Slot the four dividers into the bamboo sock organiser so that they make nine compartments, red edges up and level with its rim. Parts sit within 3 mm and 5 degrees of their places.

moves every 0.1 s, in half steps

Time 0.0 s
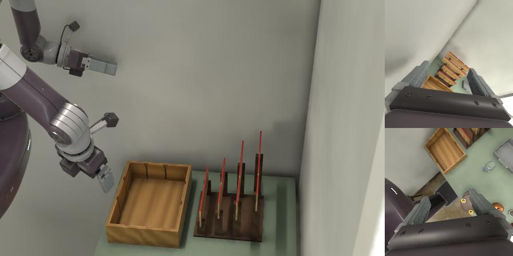C536 R440708489501591541581524446094e388607469 L442705604595531499513457410094e380621592

R499498498 L499498498
R499494498 L499494498
R499484498e500484500 L497484499e500484500
R499470498e502468499 L497468499e502470504
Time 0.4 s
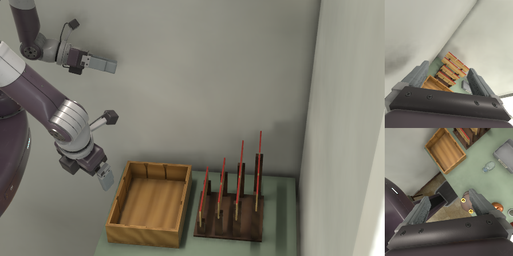C536 R440706489501591541581524446094e388606469 L442704604595531499513457411094e380619591

R498456501e500458500 L500456500e500458500
R498448501e494456500 L500448500e496452491
R499448498e494456500 L497448499e496452491
R499456498e500458500 L497456499e499458498
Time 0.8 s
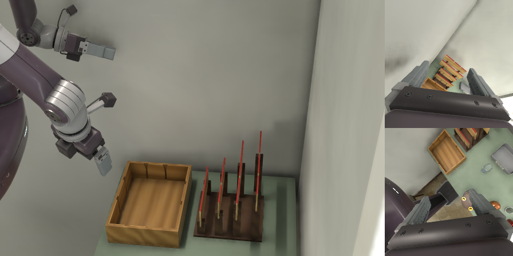C536 R440694489501591541581523446094e387596469 L442692604595531499513457410094e379609590

R499460498e502460499 L499458498e501460502
R499458498e500460500 L499458498e500460500
R497460499e500460500 L500460500e501460502
R498462501e502460499 L500460500e502462504
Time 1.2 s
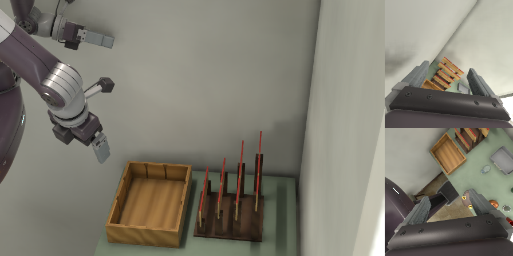C536 R440686489501591541581524446094e387587469 L442683604595531499513457410094e379600590

R498462501e503460501 L499462498e502462504
R499468498e508462499 L497468499e505468511
R499482498e508474499 L497482499e505480511
hold
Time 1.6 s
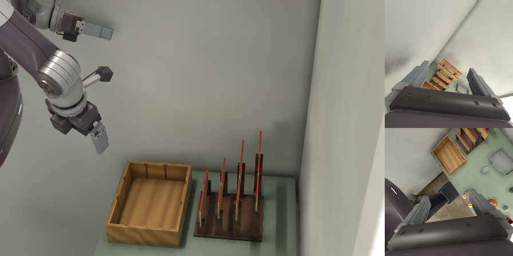C536 R440680489501591541581524446094e389579469 L442678604595531499513457410094e380593592

hold
hold
hold
hold
B503501495
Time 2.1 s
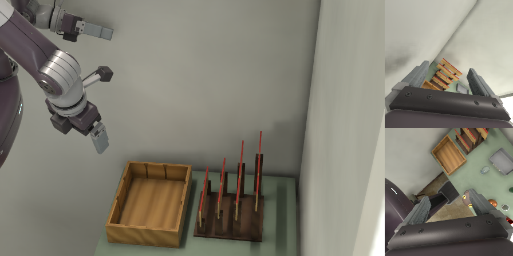C536 R440680489501591541581524446094e388579469 L442678604595531499513457410094e380593592

B511504483
B522507468
B532510454
L516504502 B540513442
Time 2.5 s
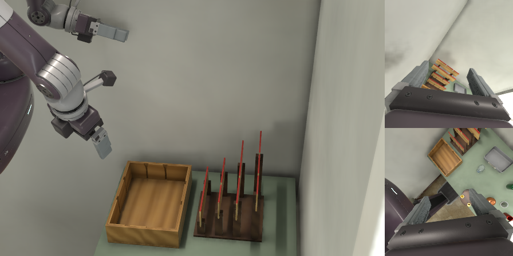C536 R444680484505591541576523439094e393580469 L457677598595530490504457410094e396593592

B544514435
B546514433
B545513435
B540512441
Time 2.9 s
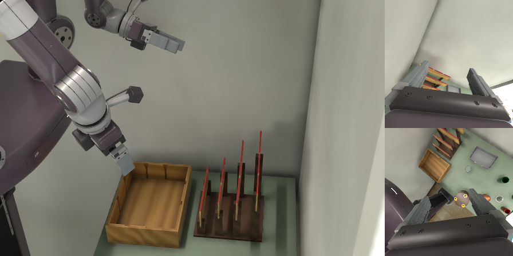C536 R458680472512591539562524425094e402579467 L493678582591531471486457411094e430593588

B532510452
B523507465
B513504481
hold
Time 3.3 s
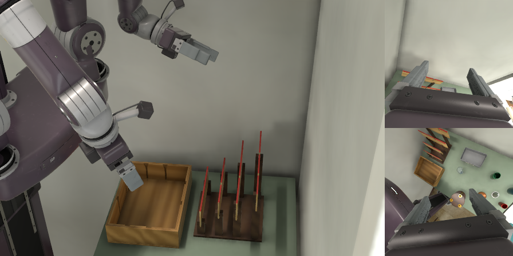C536 R463681464517591537553524418094e406579466 L511678568587531462477457413094e447593582

hold
hold
hold
hold
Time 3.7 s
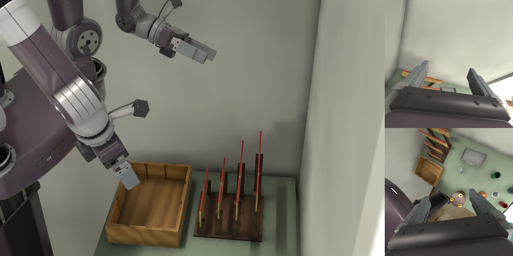C536 R462680464517591537553523418094e407579466 L509678569587530462476457413094e448593582

hold
hold
hold
hold
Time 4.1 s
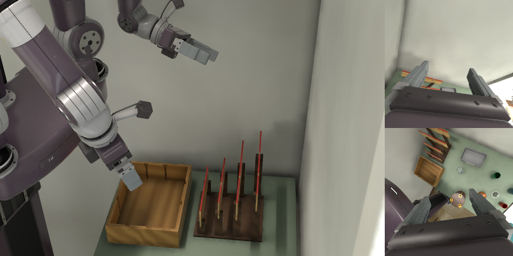C536 R463680464517591537553524419094e407579466 L510678569587531462476457413094e448593582

hold
L502504499495496504460
L506510498490490508460
L512516497485484515460
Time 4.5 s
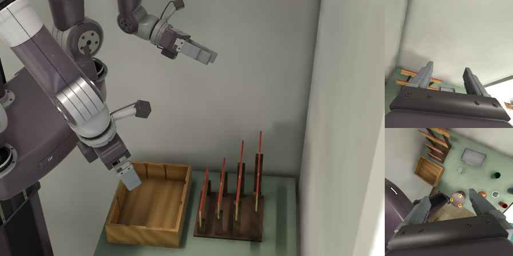C536 R462680464517591537553524418094e407579466 L510679569587532464481453414058e449594582

L516522498479476522472
L518532497470466527500
L522540495464456532500
L525544498460450534500
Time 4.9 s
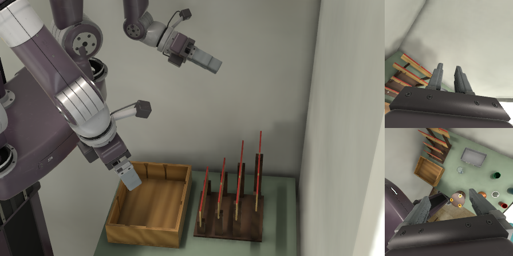C536 R462680464517591537553523418094e407579466 L515686568587543477513434426030e454594577

L527546497458446535500
L526546496457444533500
L524546496458442530500
L522546495458442528500
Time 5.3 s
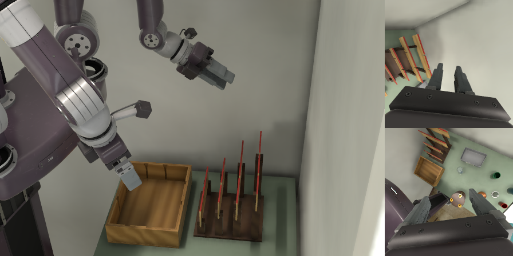C536 R462680464517591537553523418094e407579466 L522697567580559495554424465030e462595568

L523546493456442529500
L523546493453444528500
L520544492452446526500
L518544490455444527500
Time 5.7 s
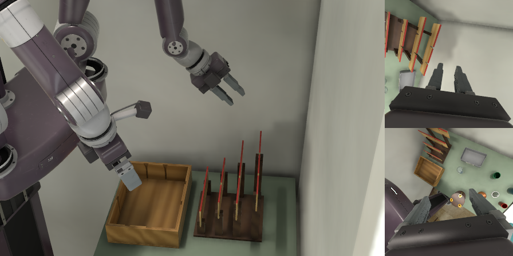C536 R462680464517591537553524418094e407579466 L528708565566575502573435519030e470598564

L518544490458444530500
L516542491461444531500
L512538493465444532500
L508528494476454525500
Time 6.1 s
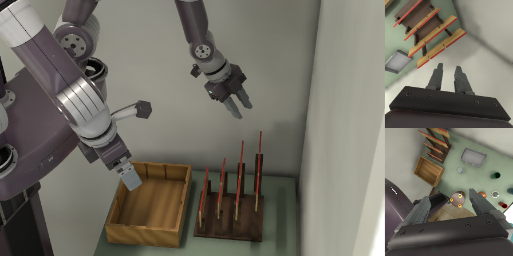C536 R463680464517591537553524418094e407579466 L532718563545589501566466566030e478603562

L505518496484466518500
Re498500501 L503514497486470514500e526510500
Re500502500 L503514497488472514500e539504499
Re502504499 L505514496490476513500e540504498
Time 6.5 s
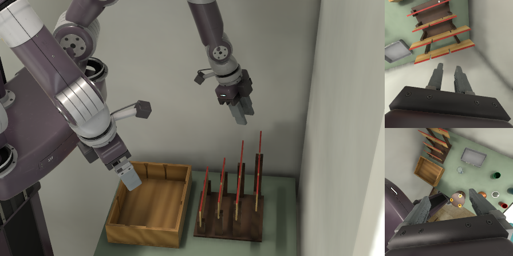C536 R462680464517591537553524418094e407580466 L533722562533595500551482584030e484605562

L505512496493478509500
L503510497495478509500
L501508497497480508500
L501508497497480508500
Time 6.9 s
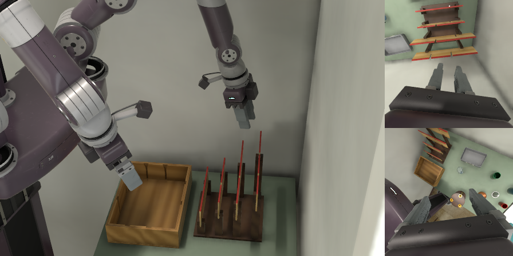C536 R463680464517591537553524418094e407580466 L534725561526597500539490592030e489607562

L501510497495478509500
L503510497495476509500
L507520497493460514500
L508532494490440517500
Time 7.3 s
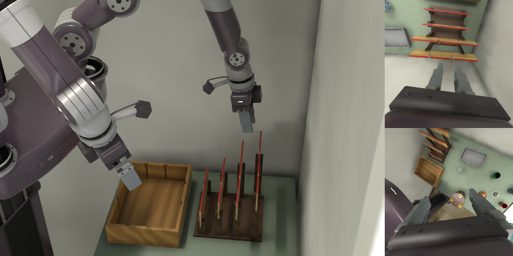C536 R462680464517591537553524418094e407580466 L535729560516599500516497599030e492611562

L512536493490428517500
L512534493487426516500
L510532492483428516500
L509530490478428516500
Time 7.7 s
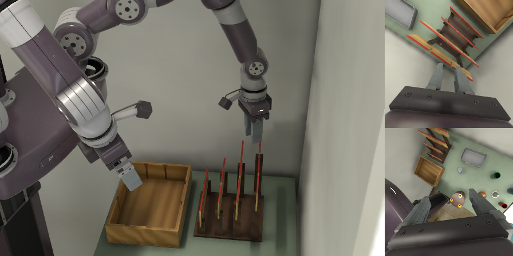C536 R463680464517591537553524418094e407580466 L538736559505600496467505594030e498622563

L508530488476430516500
L506528489473432518500
L506526489470434521500
L505524487469436524500
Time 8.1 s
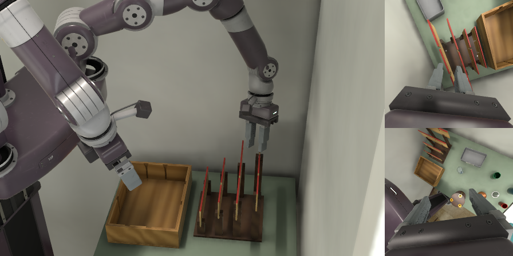C536 R462680464517591537553524418094e407580466 L540743556496597477422511562030e502632569

L506520489471442523500
L505516491474452520500
L501510493478464516500
L500506496486476512500
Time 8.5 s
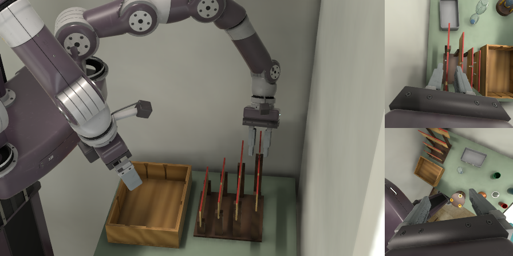C536 R463680464517591537553524418094e407580466 L542748554493588454402503521030e504642575

L499504498492484508500
L498502496495490504500
L497500497496496502500
hold
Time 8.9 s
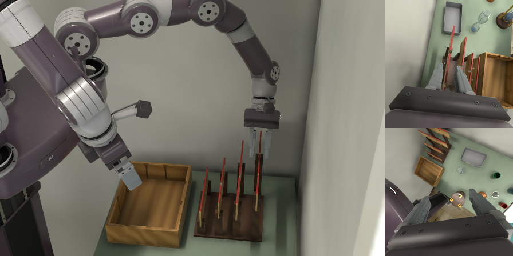C536 R463680464517591537553524418094e407580466 L542749554493586449401500513030e504645577

hold
hold
hold
L496496500
hold
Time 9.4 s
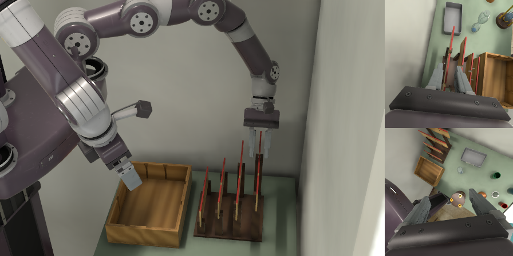C536 R463680464517591537553524418094e407580466 L542749554493586449401500513030e504645577

L495496498
hold
hold
hold
L500516496500498500500
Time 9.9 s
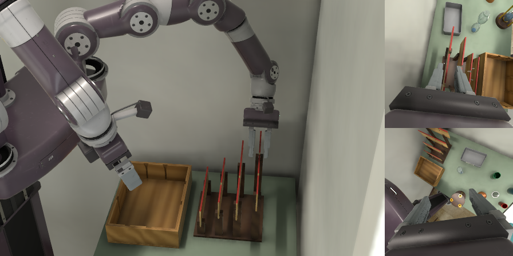C536 R463680464517591537553524418094e407580466 L542748553493586449401500513030e504644577

L501534493499496498500
L500542494
L499542498
L500540500
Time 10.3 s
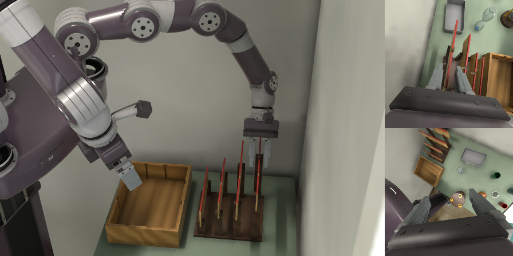C536 R463680464517591537553524418094e407580466 L542757552494585448401500512030e505653576

L497532499
L497516499
hold
hold
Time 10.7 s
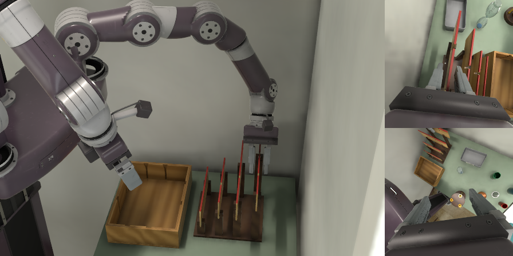C536 R463680464517591537553524418094e407580466 L542762553494585448401501512030e505657576

L497498499500500500470
hold
hold
hold
hold
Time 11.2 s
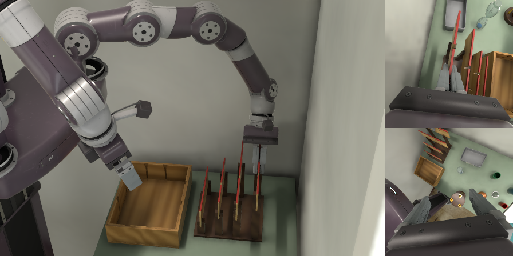C536 R463680464517591537553524418094e407580466 L542762552494585448401500512007e505657576

hold
L497480499
L494458500500502500500
L473442503500510500500
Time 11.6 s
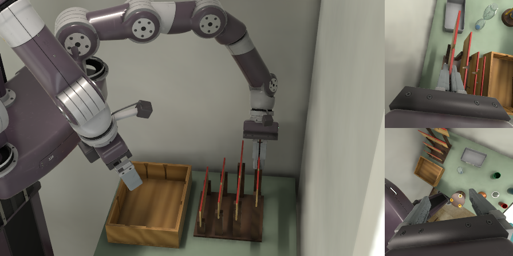C536 R463680464517591537553524418094e407580466 L541757553494586449401501513007e505653577

L446438505500524500500
L419452508501548502500
L402472510499568503500
L401488513499576503500
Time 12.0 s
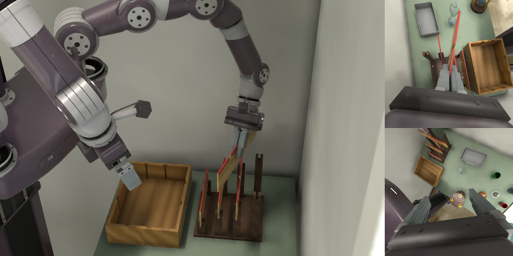C536 R462680464517591537553524419094e407580466 L524748555475586455413502550007e503641576

L407496515499578503500
L409498516501580502500
L407498517501580502500
L407498517501578502500
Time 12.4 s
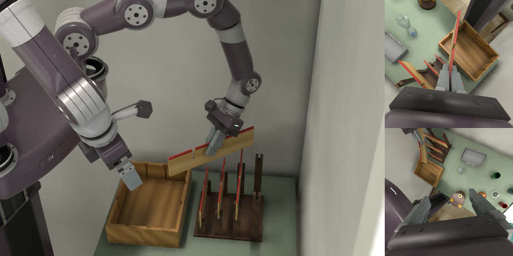C536 R463680464517591537553524418094e407580466 L504749559454586477457501590007e502637571

L410498518501578502500
L413498519501580502500
L415502520501580502500
L418504521501578502500
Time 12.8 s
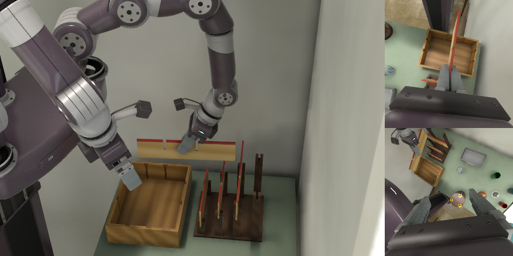C536 R462680464517591537553524418094e407580466 L486750564449586507515500599007e501633562

L422508520500578500500
L423512519500578500500
L423518519500578500500
L429526517500578500500
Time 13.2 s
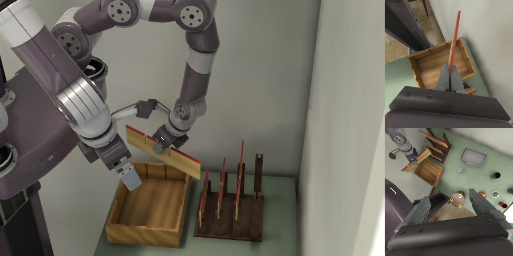C536 R463680464517591537553524419094e407580466 L470754568462586535568500574007e498635549

Re500498500 L434534514500578500500e458548424
L441542514500578500500
L449552513498578501500
L461562510497574499500
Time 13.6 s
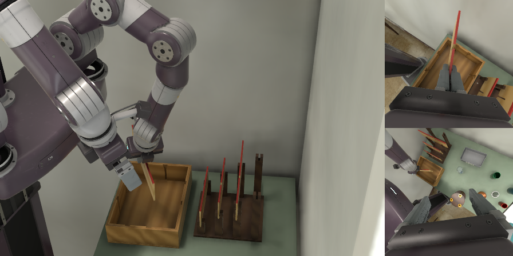C536 R462680464517591537553524419094e407580466 L458765571488585551597500523007e485648534

L469568509497568499500
L480566504497550499500
L488560503498530501500
L494544502498516501500
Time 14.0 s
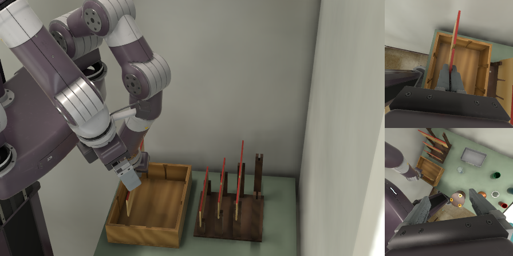C536 R462680464517591537553524419094e407580466 L454780571505585552599500490007e471665526

L498528501
L498512501
hold
hold
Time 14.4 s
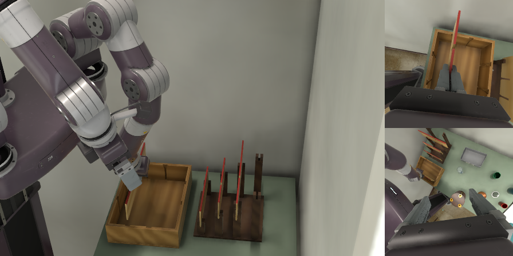C536 R462680464517591537553524419094e407580466 L454782571506586551599500488007e470668526

hold
hold
L500500500
L501500502
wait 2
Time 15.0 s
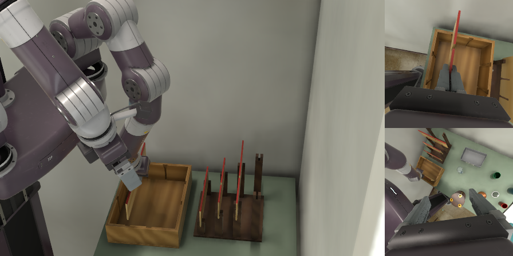C536 R462680464517591537553524419094e407580466 L455782571506586551599500489007e470668527

hold
L499506498499502498500
L498512496
L497514499499500498500
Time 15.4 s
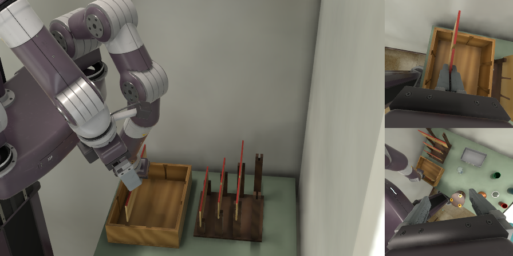C536 R462680464517591537553524419094e407580466 L455784571507586551599499488007e469670526

L498514501
L500514500499500498500
L500516500
L498516501
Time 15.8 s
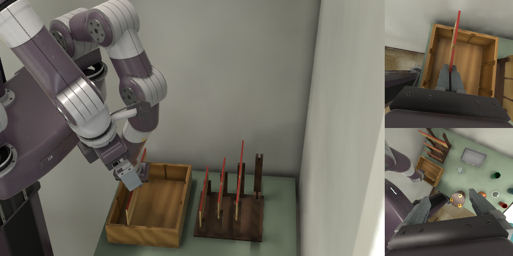C536 R462680464517591537553524418094e407580466 L455788571508586551599498488007e468673526

L498516501
L499518498
L500522500
L498524501
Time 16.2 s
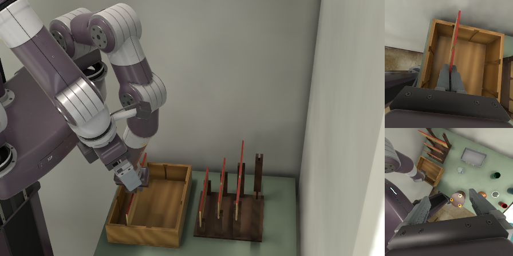C536 R462680464517591537553524419094e407580466 L455793571508586551599499488007e468678526

L500524500
L500524500
L500526500
L502526499
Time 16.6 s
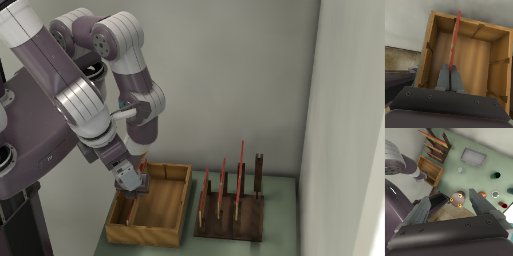C536 R462680464517591537553524418094e407580466 L454798571508586551599498488007e467683527

L502524499
L502520499
L502516499
L502510499
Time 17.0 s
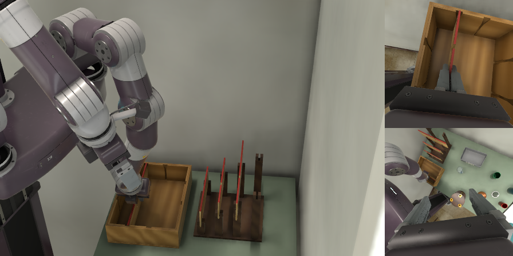C536 R462680464517591537553524419094e407580466 L454803571508586551599498488007e466688528

hold
hold
L500498500500500500500
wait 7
L498498501500500500523
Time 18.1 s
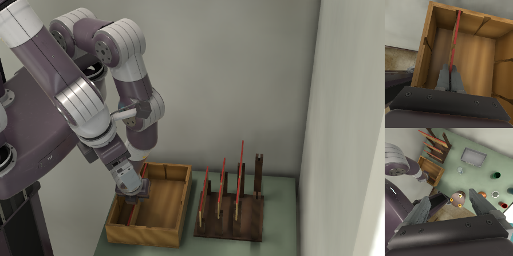C536 R462680464517591537553524419094e407580466 L454803571508586551599499487010e466688528

L500500500
L500500500
hold
L500498500
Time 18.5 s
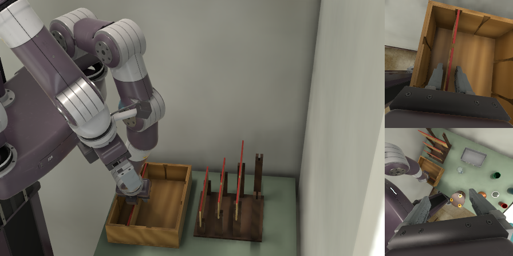C536 R462680464517591537553524419094e407580466 L455803571508586551599499487030e466688528

hold
hold
L499486503
L499468503
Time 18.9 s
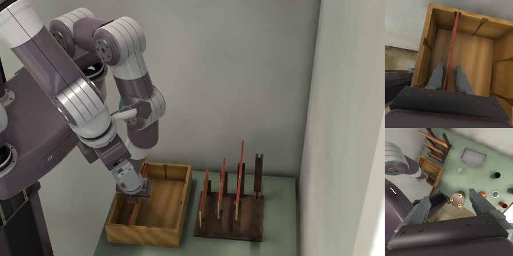C536 R462680464517591537553524419094e407580466 L455801571508586551599499488030e466687528

L504446500
L511424500
L535416496
L570420492500498500500
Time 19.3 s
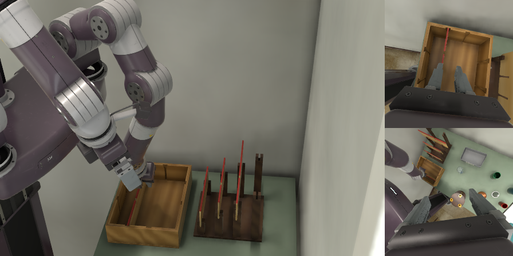C536 R462680464517591537553524419094e407580466 L459787570508586550599498487030e471672528

L596432491
L611448491
L619460490503500501500
L621464489
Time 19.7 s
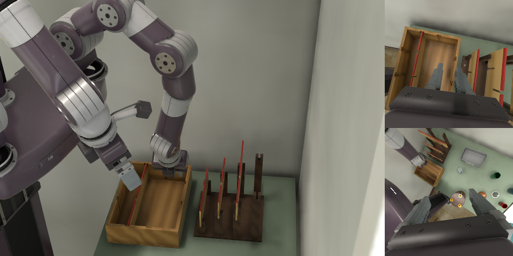C536 R463680464517591537553524418094e407580466 L483774567507586550599499488030e486656535

L620466487
L616468487500500500500
L604472489500500500500
L588480492
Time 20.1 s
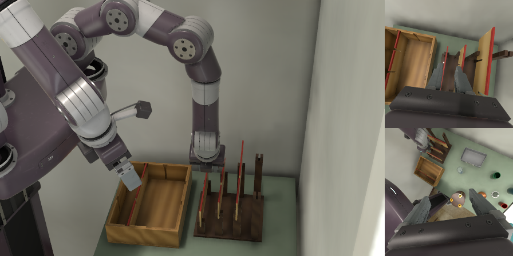C536 R463680464517591537553524418094e407580466 L511767564506586551599500489030e496649539

L562492494
L540502497
L519506499
hold
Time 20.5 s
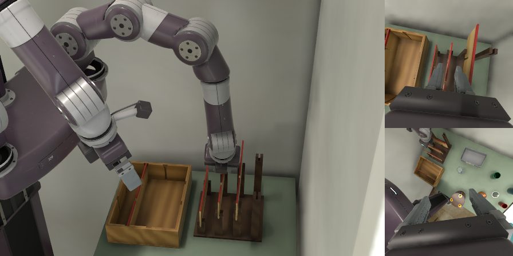C536 R463680464517591537553524418094e407580466 L518767563506586551599500488030e498651540

hold
hold
hold
L499512498
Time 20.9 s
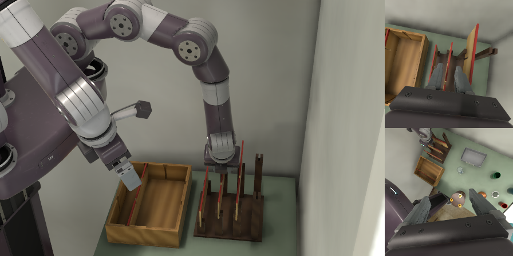C536 R462680464517591537553524419094e407580466 L518767563506586551599500488030e498651540

L499526498501500497500
L497534499
L497536499
L497538499
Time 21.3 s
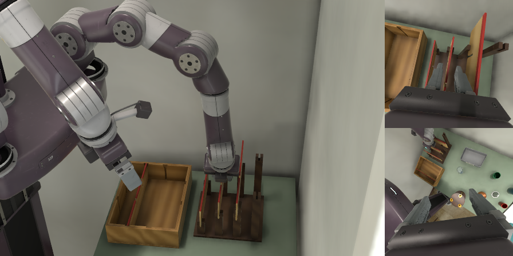C536 R463680464517591537553524418094e407580466 L518776563507585551599499488030e498658539

L497536499
L498530501
L496526500
L493526503503502503470
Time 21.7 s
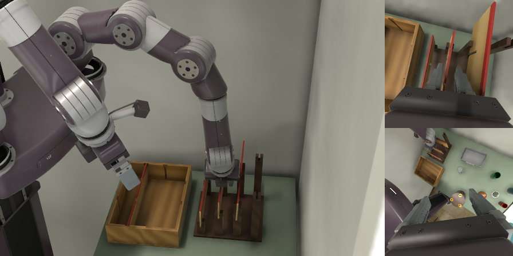C536 R462680464517591537553523419094e407579466 L519779562509587549599495489030e498663540

hold
hold
hold
hold
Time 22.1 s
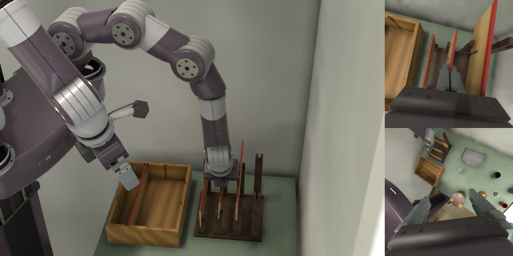C536 R461680464517591537553523419094e407580466 L519780562510588547599494489007e498663540

hold
L496504506
L494484507510500509500
L483460511509492507500
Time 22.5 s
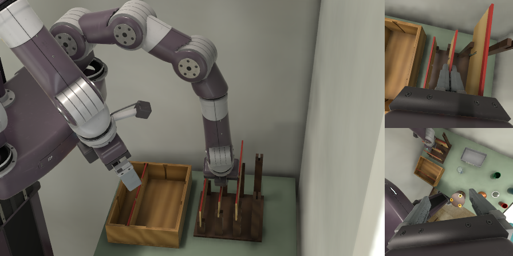C536 R462681464517591537553524418094e407580466 L518779563508586550599498489007e498662539

L463444515503480503500
L432454524501458502500
L413472530501438502500
L407488532502430504500
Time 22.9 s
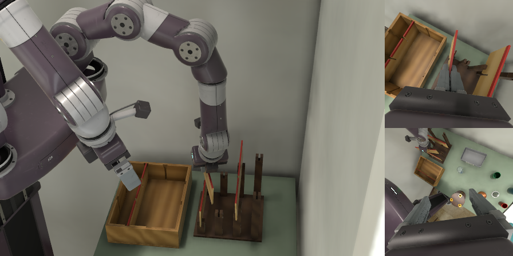C536 R462680464517591537553524419094e406580466 L503770568488586550597499525007e498653542

L409498531500428504500
L410504529499428503500
L409504525499428503500
L408506523499428503500
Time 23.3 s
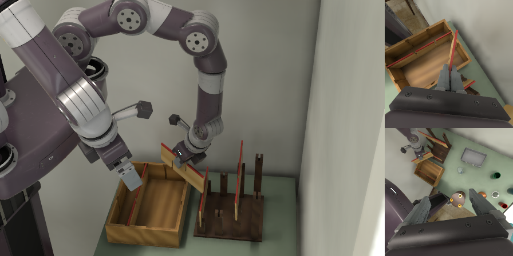C536 R463680464517591537553524419094e407580466 L484771575462586535570501571007e500653553

L410510524498428501500
L416516522498430501500
L427524517498436501500
L443534513498450501500
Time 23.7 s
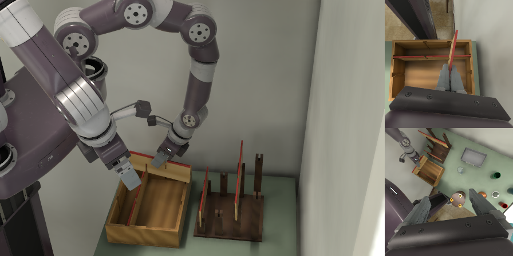C536 R462680464517591537553524419094e407580466 L467776580450586511527503596007e499657573

L458540509498464501500
L476536504500480500500
L489526500500492500500
L496512500
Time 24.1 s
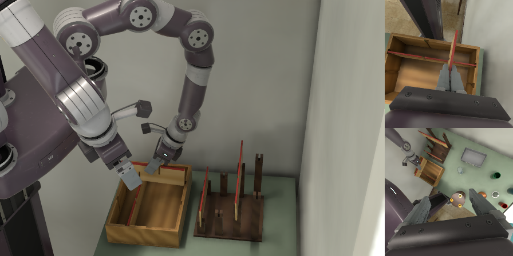C536 R463680464517591537553524418094e407580466 L462784581448585503513504599007e497665581

L497502499
hold
hold
L498490501
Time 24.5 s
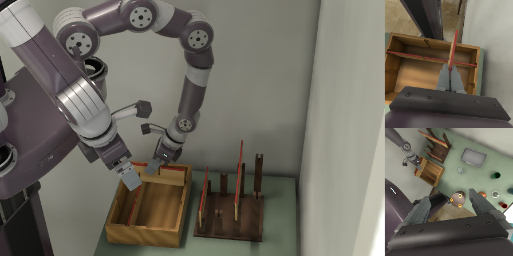C536 R463680464517591537553524418094e407580466 L463783581448585503513504599007e497666581

L497484499502500499500
L502488495503500497500
L507496491506498493500
L509502490505498491500
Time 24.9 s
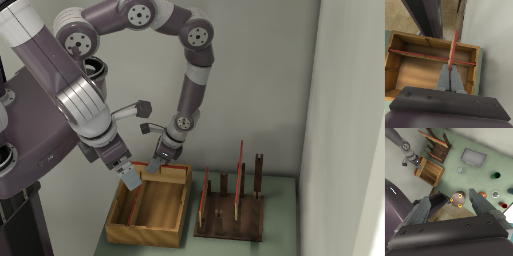C536 R463680464517591537553524418094e407580466 L464782580451587506512501599007e497663579

L511506491505498491500e504500483
L507508495e504506490
L500508500501500497500e500508496
L498506501e499506498
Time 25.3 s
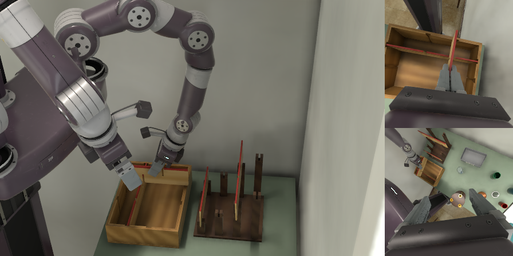C536 R463680464517591537553524418094e407580466 L465784579454589507512498599007e497664577

L498502501e501504497
Le502502499
hold
hold
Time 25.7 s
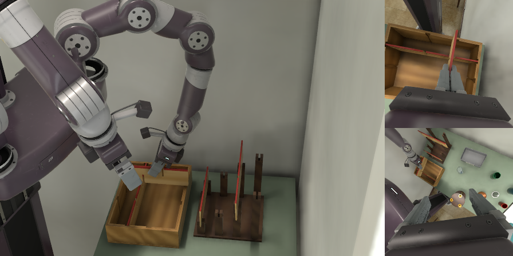C536 R463680464517591537553524418094e406580466 L465784579454589507512498599007e497664577

L497500499500500500510
L497500499500500500507
hold
hold
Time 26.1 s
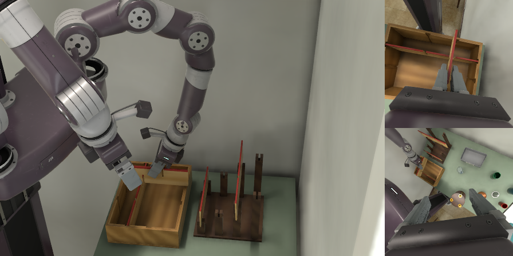C536 R463680464517591537553524418094e406580466 L465784579454588507512498599014e498664577

L498502501
L498508501
L498512501
L498512501
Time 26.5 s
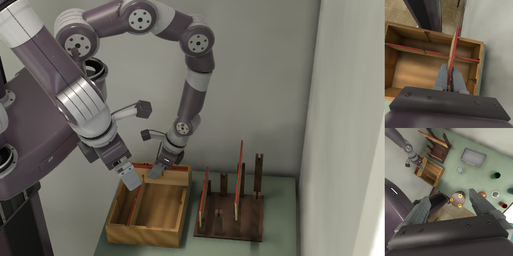C536 R463680464517591537553524418094e406580466 L465786579454588507512498599014e497666577

L497508499
hold
hold
L497498499500500500486
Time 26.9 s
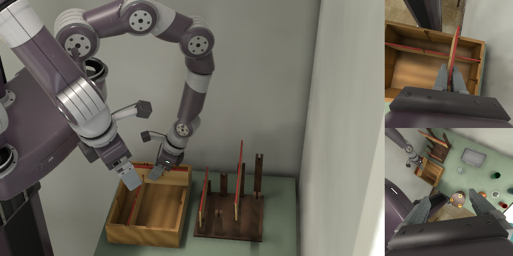C536 R463680464517591537553524418094e406580466 L465787579454588507512498599014e497667577

hold
hold
L498498501
hold
hold
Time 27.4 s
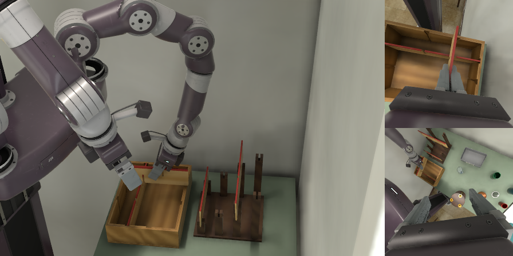C536 R463680464517591537553524418094e406580466 L465787579454588507512498599007e497667577

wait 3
L497498499
hold
L497498499
hold
hold
L497494499
L497488499
L495486504
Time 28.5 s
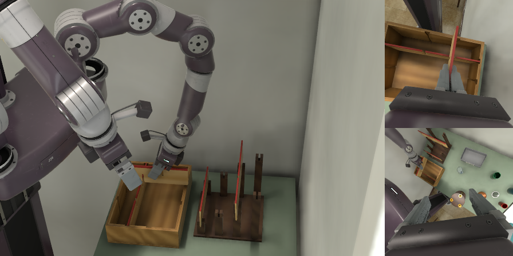C536 R463680464517591537553524418094e406580466 L465786579454588507512498599007e497666576

L491490510
L488492514
L488496512
L490498508
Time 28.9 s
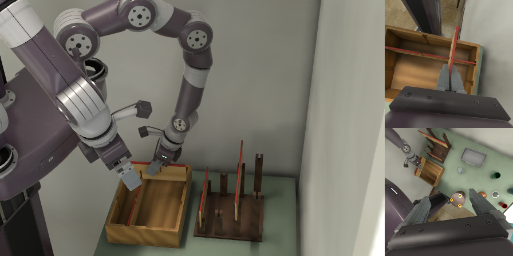C536 R463680464517591537553524419094e406580466 L463785581454588507512499599007e496665580

L494498507
hold
hold
hold
L498504501497502499500
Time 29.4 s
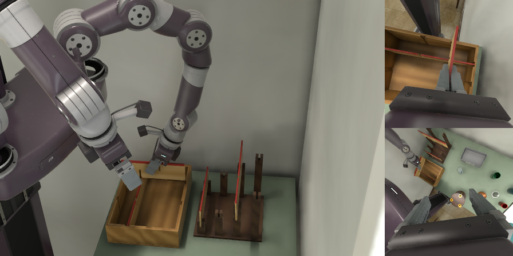C536 R463680464517591537553524418094e406580466 L463785582454588507512498599007e496665580

L500510504
L499514503500500500500
L498516501
L500516500
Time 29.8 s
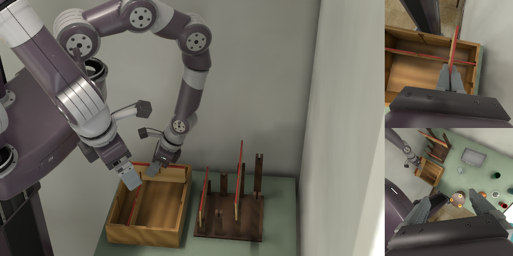C536 R463680464517591537553524418094e406580466 L463787583454588507512499599007e495668581

L499516498
L499518498
L498522501
L498522501
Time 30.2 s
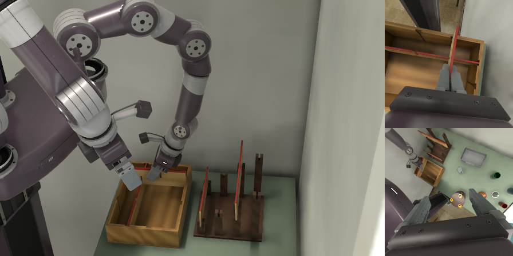C536 R463680464517591537553524418094e406580466 L463793583453588507513499599007e495673581

L500524500
L498524501
L497524499
L500524500
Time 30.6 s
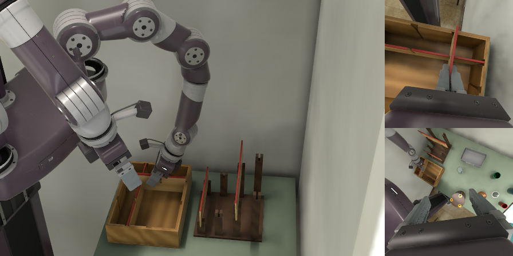C536 R463680464517591537553524418094e406580466 L463798583454588507513499599007e494678581

L500524500
L498522501
L498516501
L500508500
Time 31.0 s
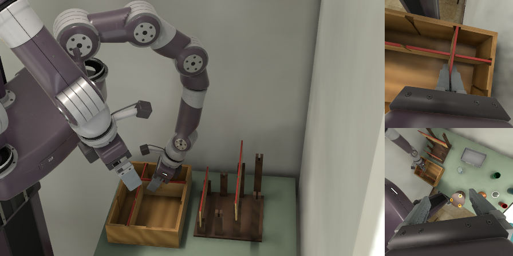C536 R463680464517591537553524418094e406580466 L463803583454588507513499599007e493683581

hold
hold
L498500501500500500523
hold
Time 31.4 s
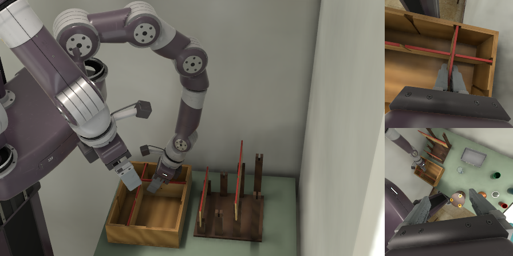C536 R462680464517591537553524419094e406580466 L463804583454588507513499599028e493684581

hold
hold
hold
hold
L497486499
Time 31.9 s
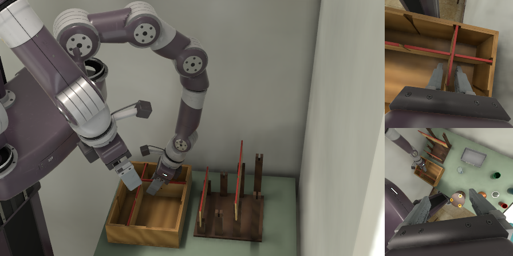C536 R463680464517591537553524418094e406580466 L463803583454588507512499599030e493684581

L500468500
L506448498500496500500
L510428494500492500500
L532418483500476500500
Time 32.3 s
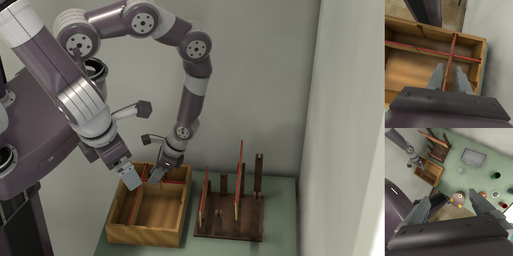C536 R463680464517591537553524418094e406580466 L466790582454589504507499600030e495673581

L560418467500450500500
L582422457500432500500
L595432452500426500500
L600438450497422499500
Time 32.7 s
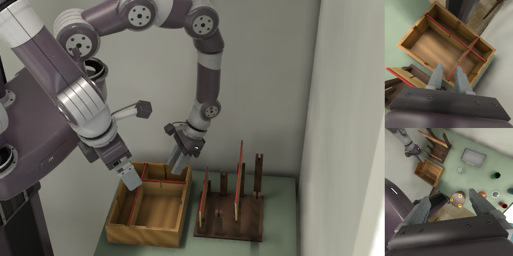C536 R463680464517591537553524418094e406580466 L485774572458589483458498591030e500656581

L606438447497420499500
L607438449499422498500
L607438451499422498500
L608440453499422498500
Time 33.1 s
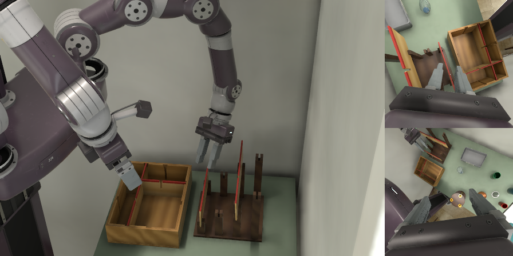C536 R463680464517591537553524418094e406580466 L508761561476590464415499552030e500645579

L606446454499424498500
L596462460499438498500
L579486467499458498500
L555504477499476498500
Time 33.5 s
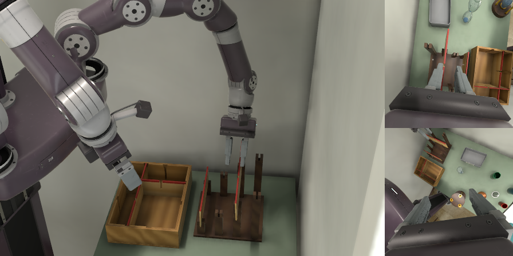C536 R463680464517591537553524418094e406580466 L527755552492590458401499515030e501640574

L527516487499488498500
L508516494
hold
hold
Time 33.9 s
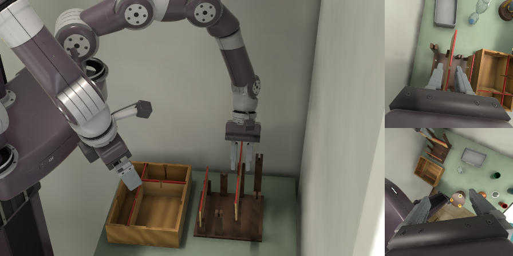C536 R463680464517591537553524418094e406580466 L530758551494590457401499512030e502644573

L496498502499500498500
hold
hold
L498512501498500496500
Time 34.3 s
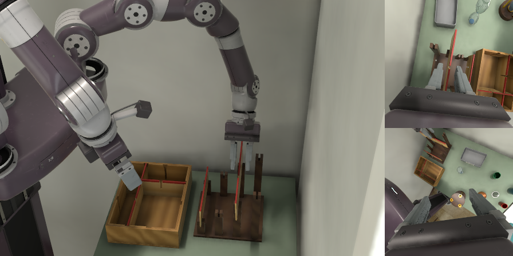C536 R463680464517591537553524418094e406580466 L530758552495590457401500512030e502644574

L494526502499500492500
L494532502499498492500
L496534502
L496536502
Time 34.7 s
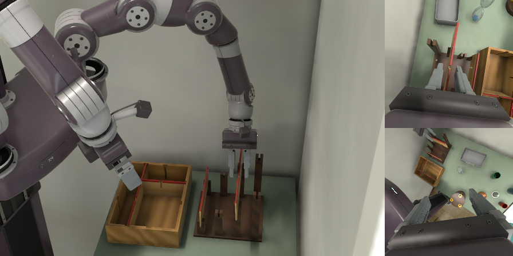C536 R462680464517591537553524418094e406580466 L529765552499590456401504511030e502650575

L498536501
L498530501
L497522499
L497512499
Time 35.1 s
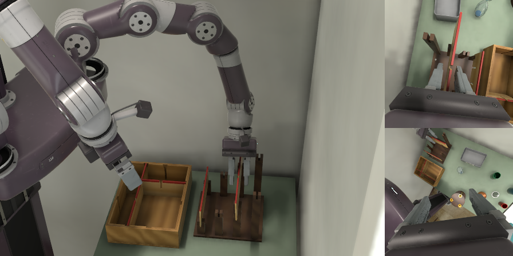C536 R463680464517591537553524418094e406580466 L529772552499590456401504511030e502657575

hold
hold
L497498499499500498470
hold
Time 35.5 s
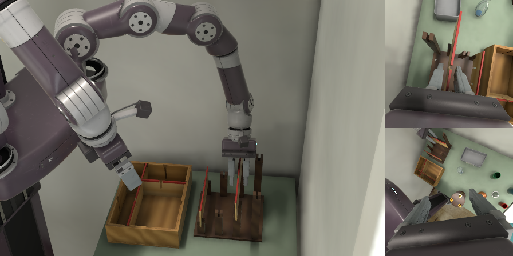C536 R463680464517591537553524418094e406580466 L529773552499590455401505511028e502657575

L498498501500500500500
hold
hold
hold
L497480499
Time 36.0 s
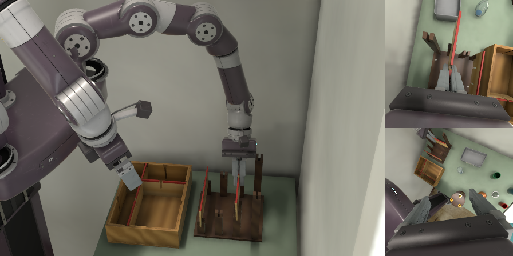C536 R463680464517591537553524418094e406580466 L529773552499589455401505512007e502657575

L494464500
L475460502
L450466504
L421486509501500502500
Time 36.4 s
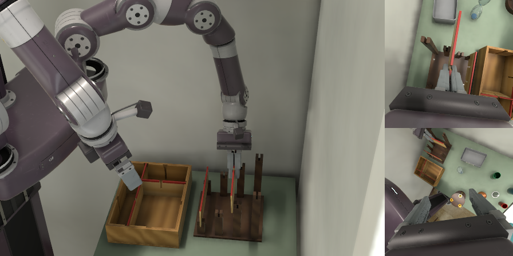C536 R463680464517591537553524419094e406580466 L524765553500590456401505511007e501649576

L399510512500502504500
L390522511
L388526512502500504500e478516526
L386528513502500504500
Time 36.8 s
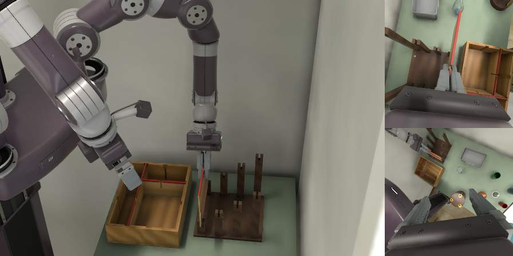C536 R462680464517591537553524419094e407580466 L504769556498590455401504512007e496649581

L388528512502500504500
L394528510502502504500
L400528509502502504500
L421530509
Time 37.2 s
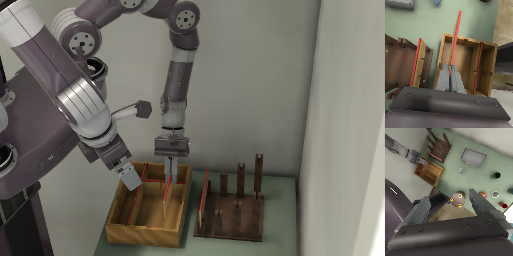C536 R463680464517591537553524419094e407580466 L478777560496590456401501512007e486657589

L440530507501500502500
L462528503
L483522501
hold
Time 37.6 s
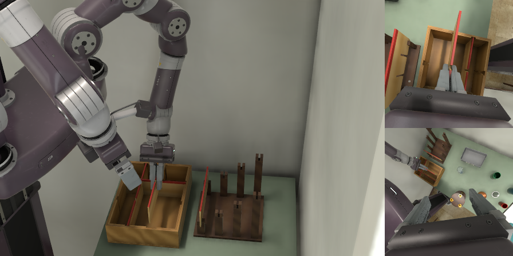C536 R462680464517591537553524418094e407580466 L469784561495590456401500512007e481664592

hold
hold
hold
L496506502
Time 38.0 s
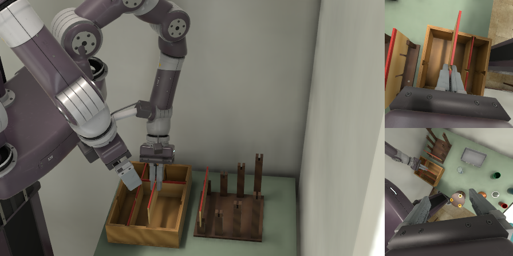C536 R462680464517591537553524418094e407580466 L469784561495590456401500512007e481664592

L494512502501500497500
L494514502
L498516501
L497518499
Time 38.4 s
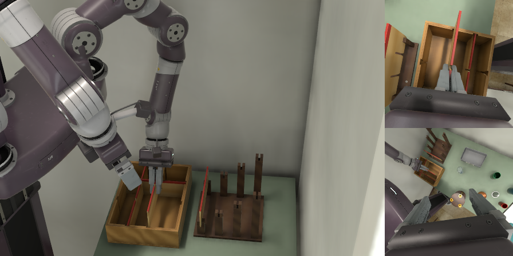C536 R462680464517591537553524418094e407580466 L469788561496590457401501512007e480667592

L497518499
L500518500
L500520500
L497522499
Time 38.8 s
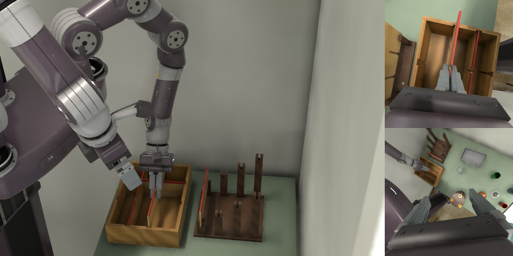C536 R462680464517591537553524418094e407580466 L469792561495590457401501512007e480672592

L498524501
L498526501
L500526500
L500524500
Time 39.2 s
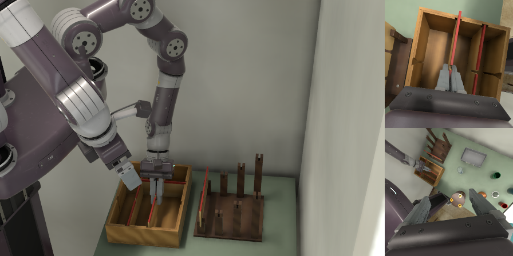C536 R462680464517591537553524418094e407580466 L469799561495590457401501512007e479678592

L498524501
L498522501
L500518500
L500510500
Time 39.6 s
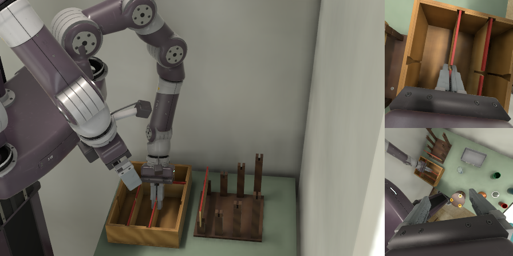C536 R462680464517591537553524418094e407580466 L469803561496590457401501512007e479683592

hold
hold
hold
L500498500500500500500
hold
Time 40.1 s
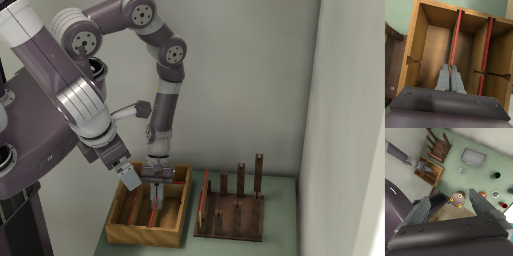C536 R462680464517591537553524418094e407580466 L469803561495590457401501512007e479683592

hold
hold
L497500499500500500523
hold
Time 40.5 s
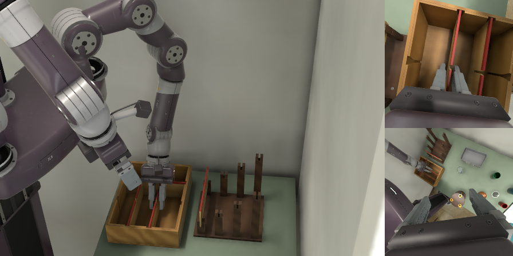C536 R462680464517591537553524418094e407580466 L469804561495590457401501512030e479683592

hold
L500500500
hold
hold
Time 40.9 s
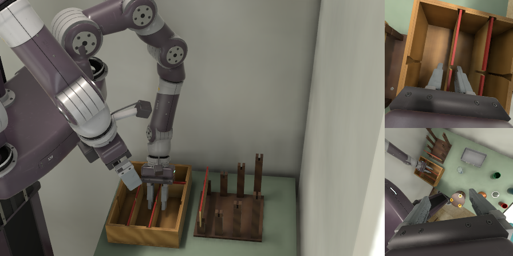C536 R463680464517591537553524418094e407580466 L469804561495590457401501512030e479683592

L497496499
L497484499
L497466499
L504442498
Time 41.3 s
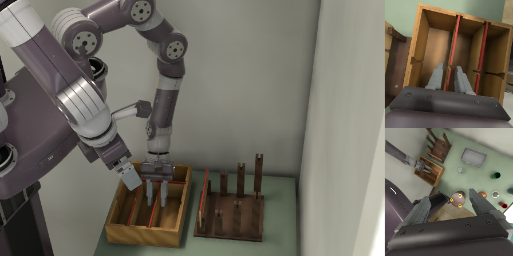C536 R463680464517591537553524418094e407580466 L469798561495590457401501512030e479680592

L510422498
L536418494498500501500
L569422489496500502500
L593438485494500502500
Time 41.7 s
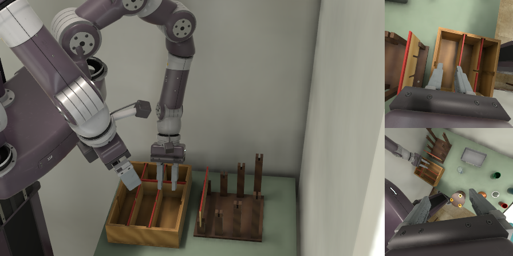C536 R462680464517591537553524418094e407580466 L477783560496590456401501512030e485662589

L606460484493500503500
L600476485
L586486488496500502500
L560496493
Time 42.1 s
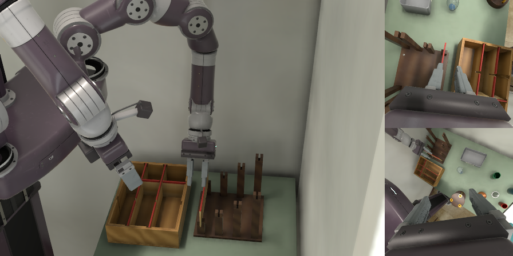C536 R463680464517591537553524418094e407580466 L499777557494588454401499512030e496657583

L534506494497500499500
L518506497
hold
hold
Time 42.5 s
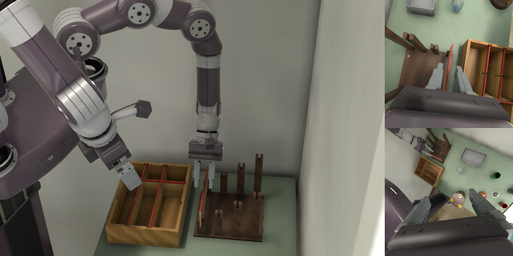C536 R462680464517591537553524418094e407580466 L504778556494588453401499512030e498659582

L498512501499498498500
L498528501
L498534501499500498500
L499536503
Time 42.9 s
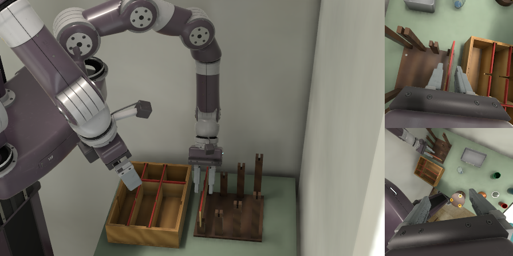C536 R463680464517591537553524418094e407580466 L504784556494587452401500512030e497664582

L498538501499500498500
L498536501
L498530501
L497524499
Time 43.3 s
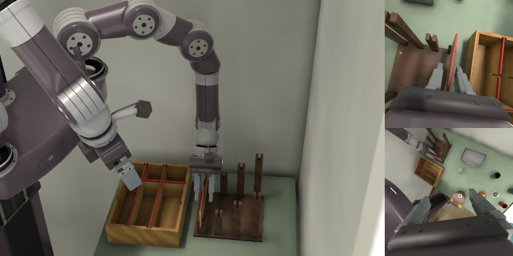C536 R463680464517591537553524418094e407580466 L504791556495587451401500512030e496673583

L497512499
L498502501
hold
L500498500502500499470
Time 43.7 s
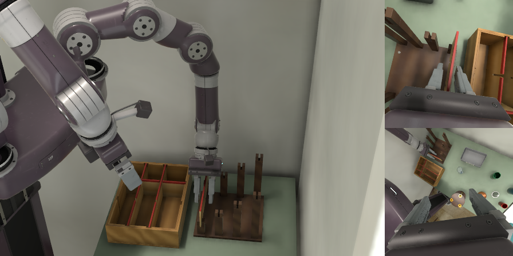C536 R463680464517591537553524418094e407580466 L504793556495587451401501512030e496675582

hold
L497498499
hold
hold
hold
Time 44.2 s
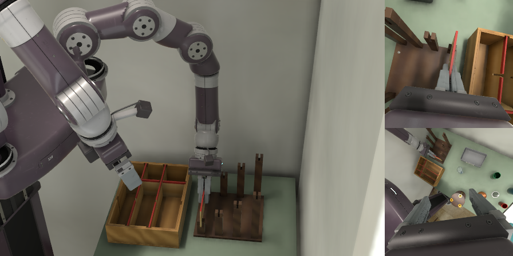C536 R463680464517591537553524418094e407580466 L504793556495588452401501512007e496674582

L500480500
L496460500499502498500
L476452499497516499500
L452452498498536501500
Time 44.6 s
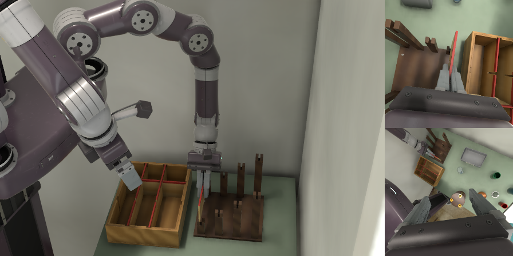C536 R463680464517591537553524418094e407580466 L504788556495588452401502514007e497668583

L434464502498556501500
L424478504499572503500
L422486504501578502500
L422490506501578502500
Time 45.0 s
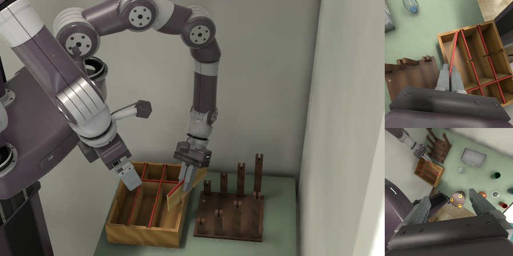C536 R463680464517591537553524418094e407580466 L487781558471588461421502562007e498662580

L421492507499578503500
L421492509501578502500
L424492510500578500500
L427496511500576500500
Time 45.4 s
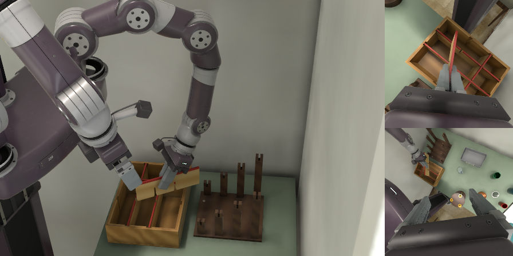C536 R463680464517591537553524418094e407580466 L471780560454588484469501595007e500661570

L435500510500566500500
L444506506501554502500
L460514503501536502500
L475518502500518500500
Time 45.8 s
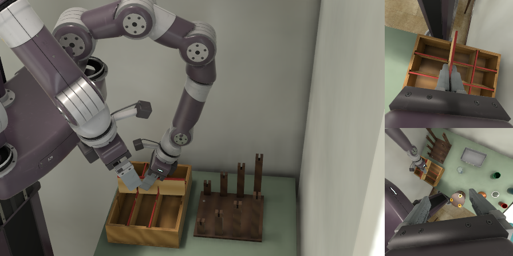C536 R462680464517591537553524418094e407580466 L460781561451587502506501600007e499664559

L486512502
hold
hold
hold
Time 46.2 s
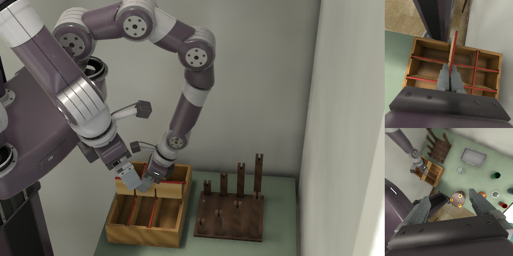C536 R462680464517591537553524418094e407580466 L458784561451587505511501599007e499666559

L497504497501502497500
L496510495503502497500
L496514495503500497500
L499516498
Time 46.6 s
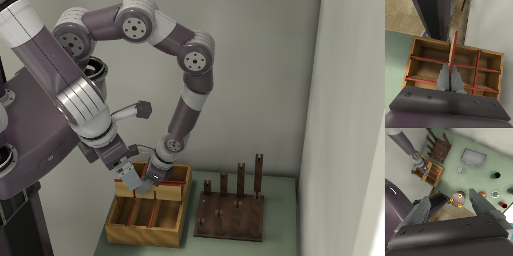C536 R463680464517591537553524418094e407580466 L458786560453588506512499599007e498668556

L500516500
L498516501
L500520500
L498522501
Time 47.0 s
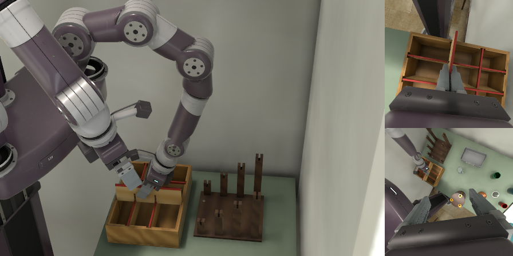C536 R462680464517591537553524418094e407580466 L458790560453588506512499599007e498672556

L500522500
L497524499
L498526501
L498528501
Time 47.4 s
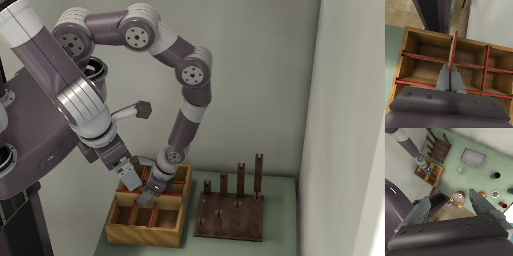C536 R462680464517591537553524418094e407580466 L458796560453588506512499599007e497677556

L498528501
L498526501
L498522501
L500518500
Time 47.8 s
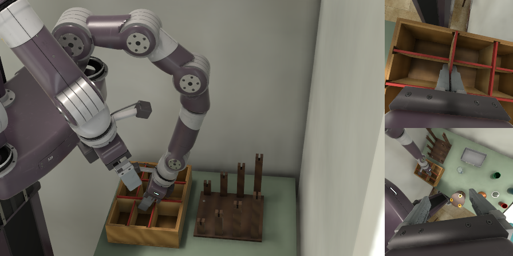C536 R462680464517591537553524418094e407580466 L458802560453588506512499599007e495683556

hold
L498502501
hold
hold
L498498501500500500523
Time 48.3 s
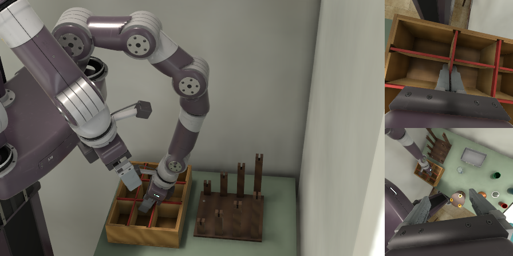C536 R462680464517591537553524419094e407580466 L458804560453588506512499599007e495684556

hold
hold
hold
hold
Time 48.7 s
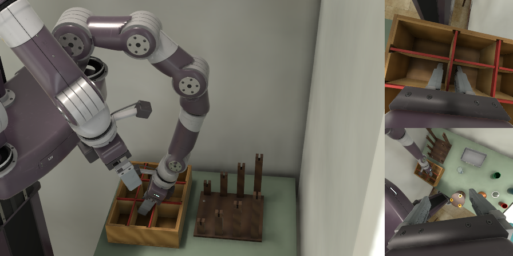C536 R463680464517591537553524418094e407580466 L458803560453588506512499599030e495684556

hold
L498488501
L498472501
L496450500
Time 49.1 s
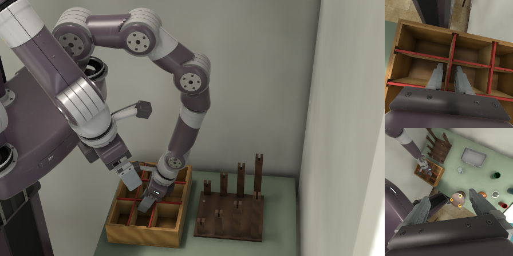C536 R463680464517591537553524419094e407580466 L458799560453588506512499599030e496681557

L492428497
Re499500498 L484414492500500500520e519422483
L464404482
L459404480501500502538
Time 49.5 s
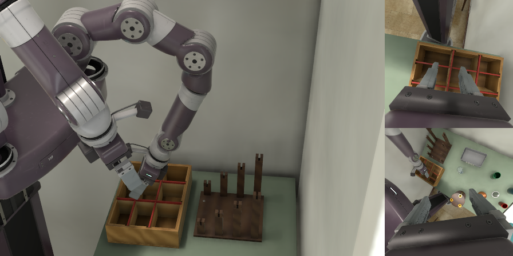C536 R463680464517591537553524419094e407580466 L453780557454589507512499599065e499665553

L465414484
L476432490
L487452495
L495470498
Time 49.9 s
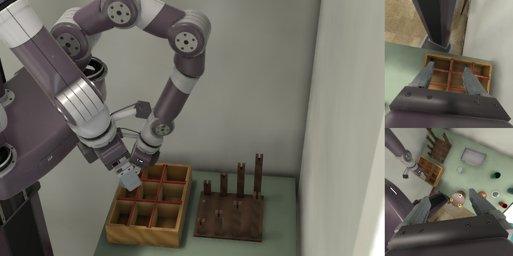C536 R462680464517591537553524419094e407580466 L449767556454588507512499599070e495650549

hold
L498498501
hold
hold
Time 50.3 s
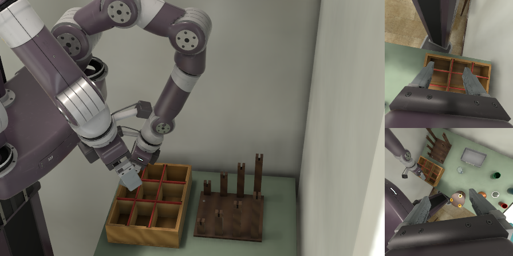C536 R463680464517591537553524419094e407580466 L449766556453588507512499599070e495649549

hold
hold
hold
hold
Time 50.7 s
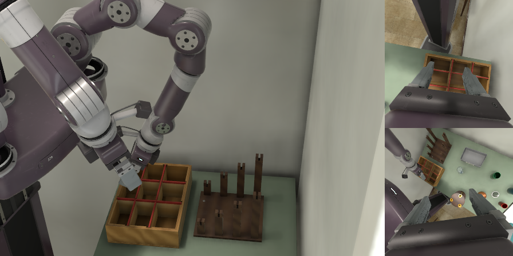C536 R462680464517591537553524419094e407580466 L449766556453588507512499599070e495649549

hold
hold
hold
hold
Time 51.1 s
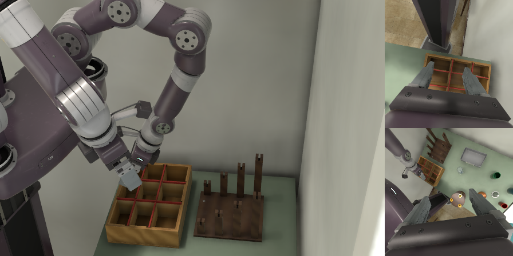C536 R463680464517591537553524419094e407580466 L449766556453588507512499599070e495649549

done
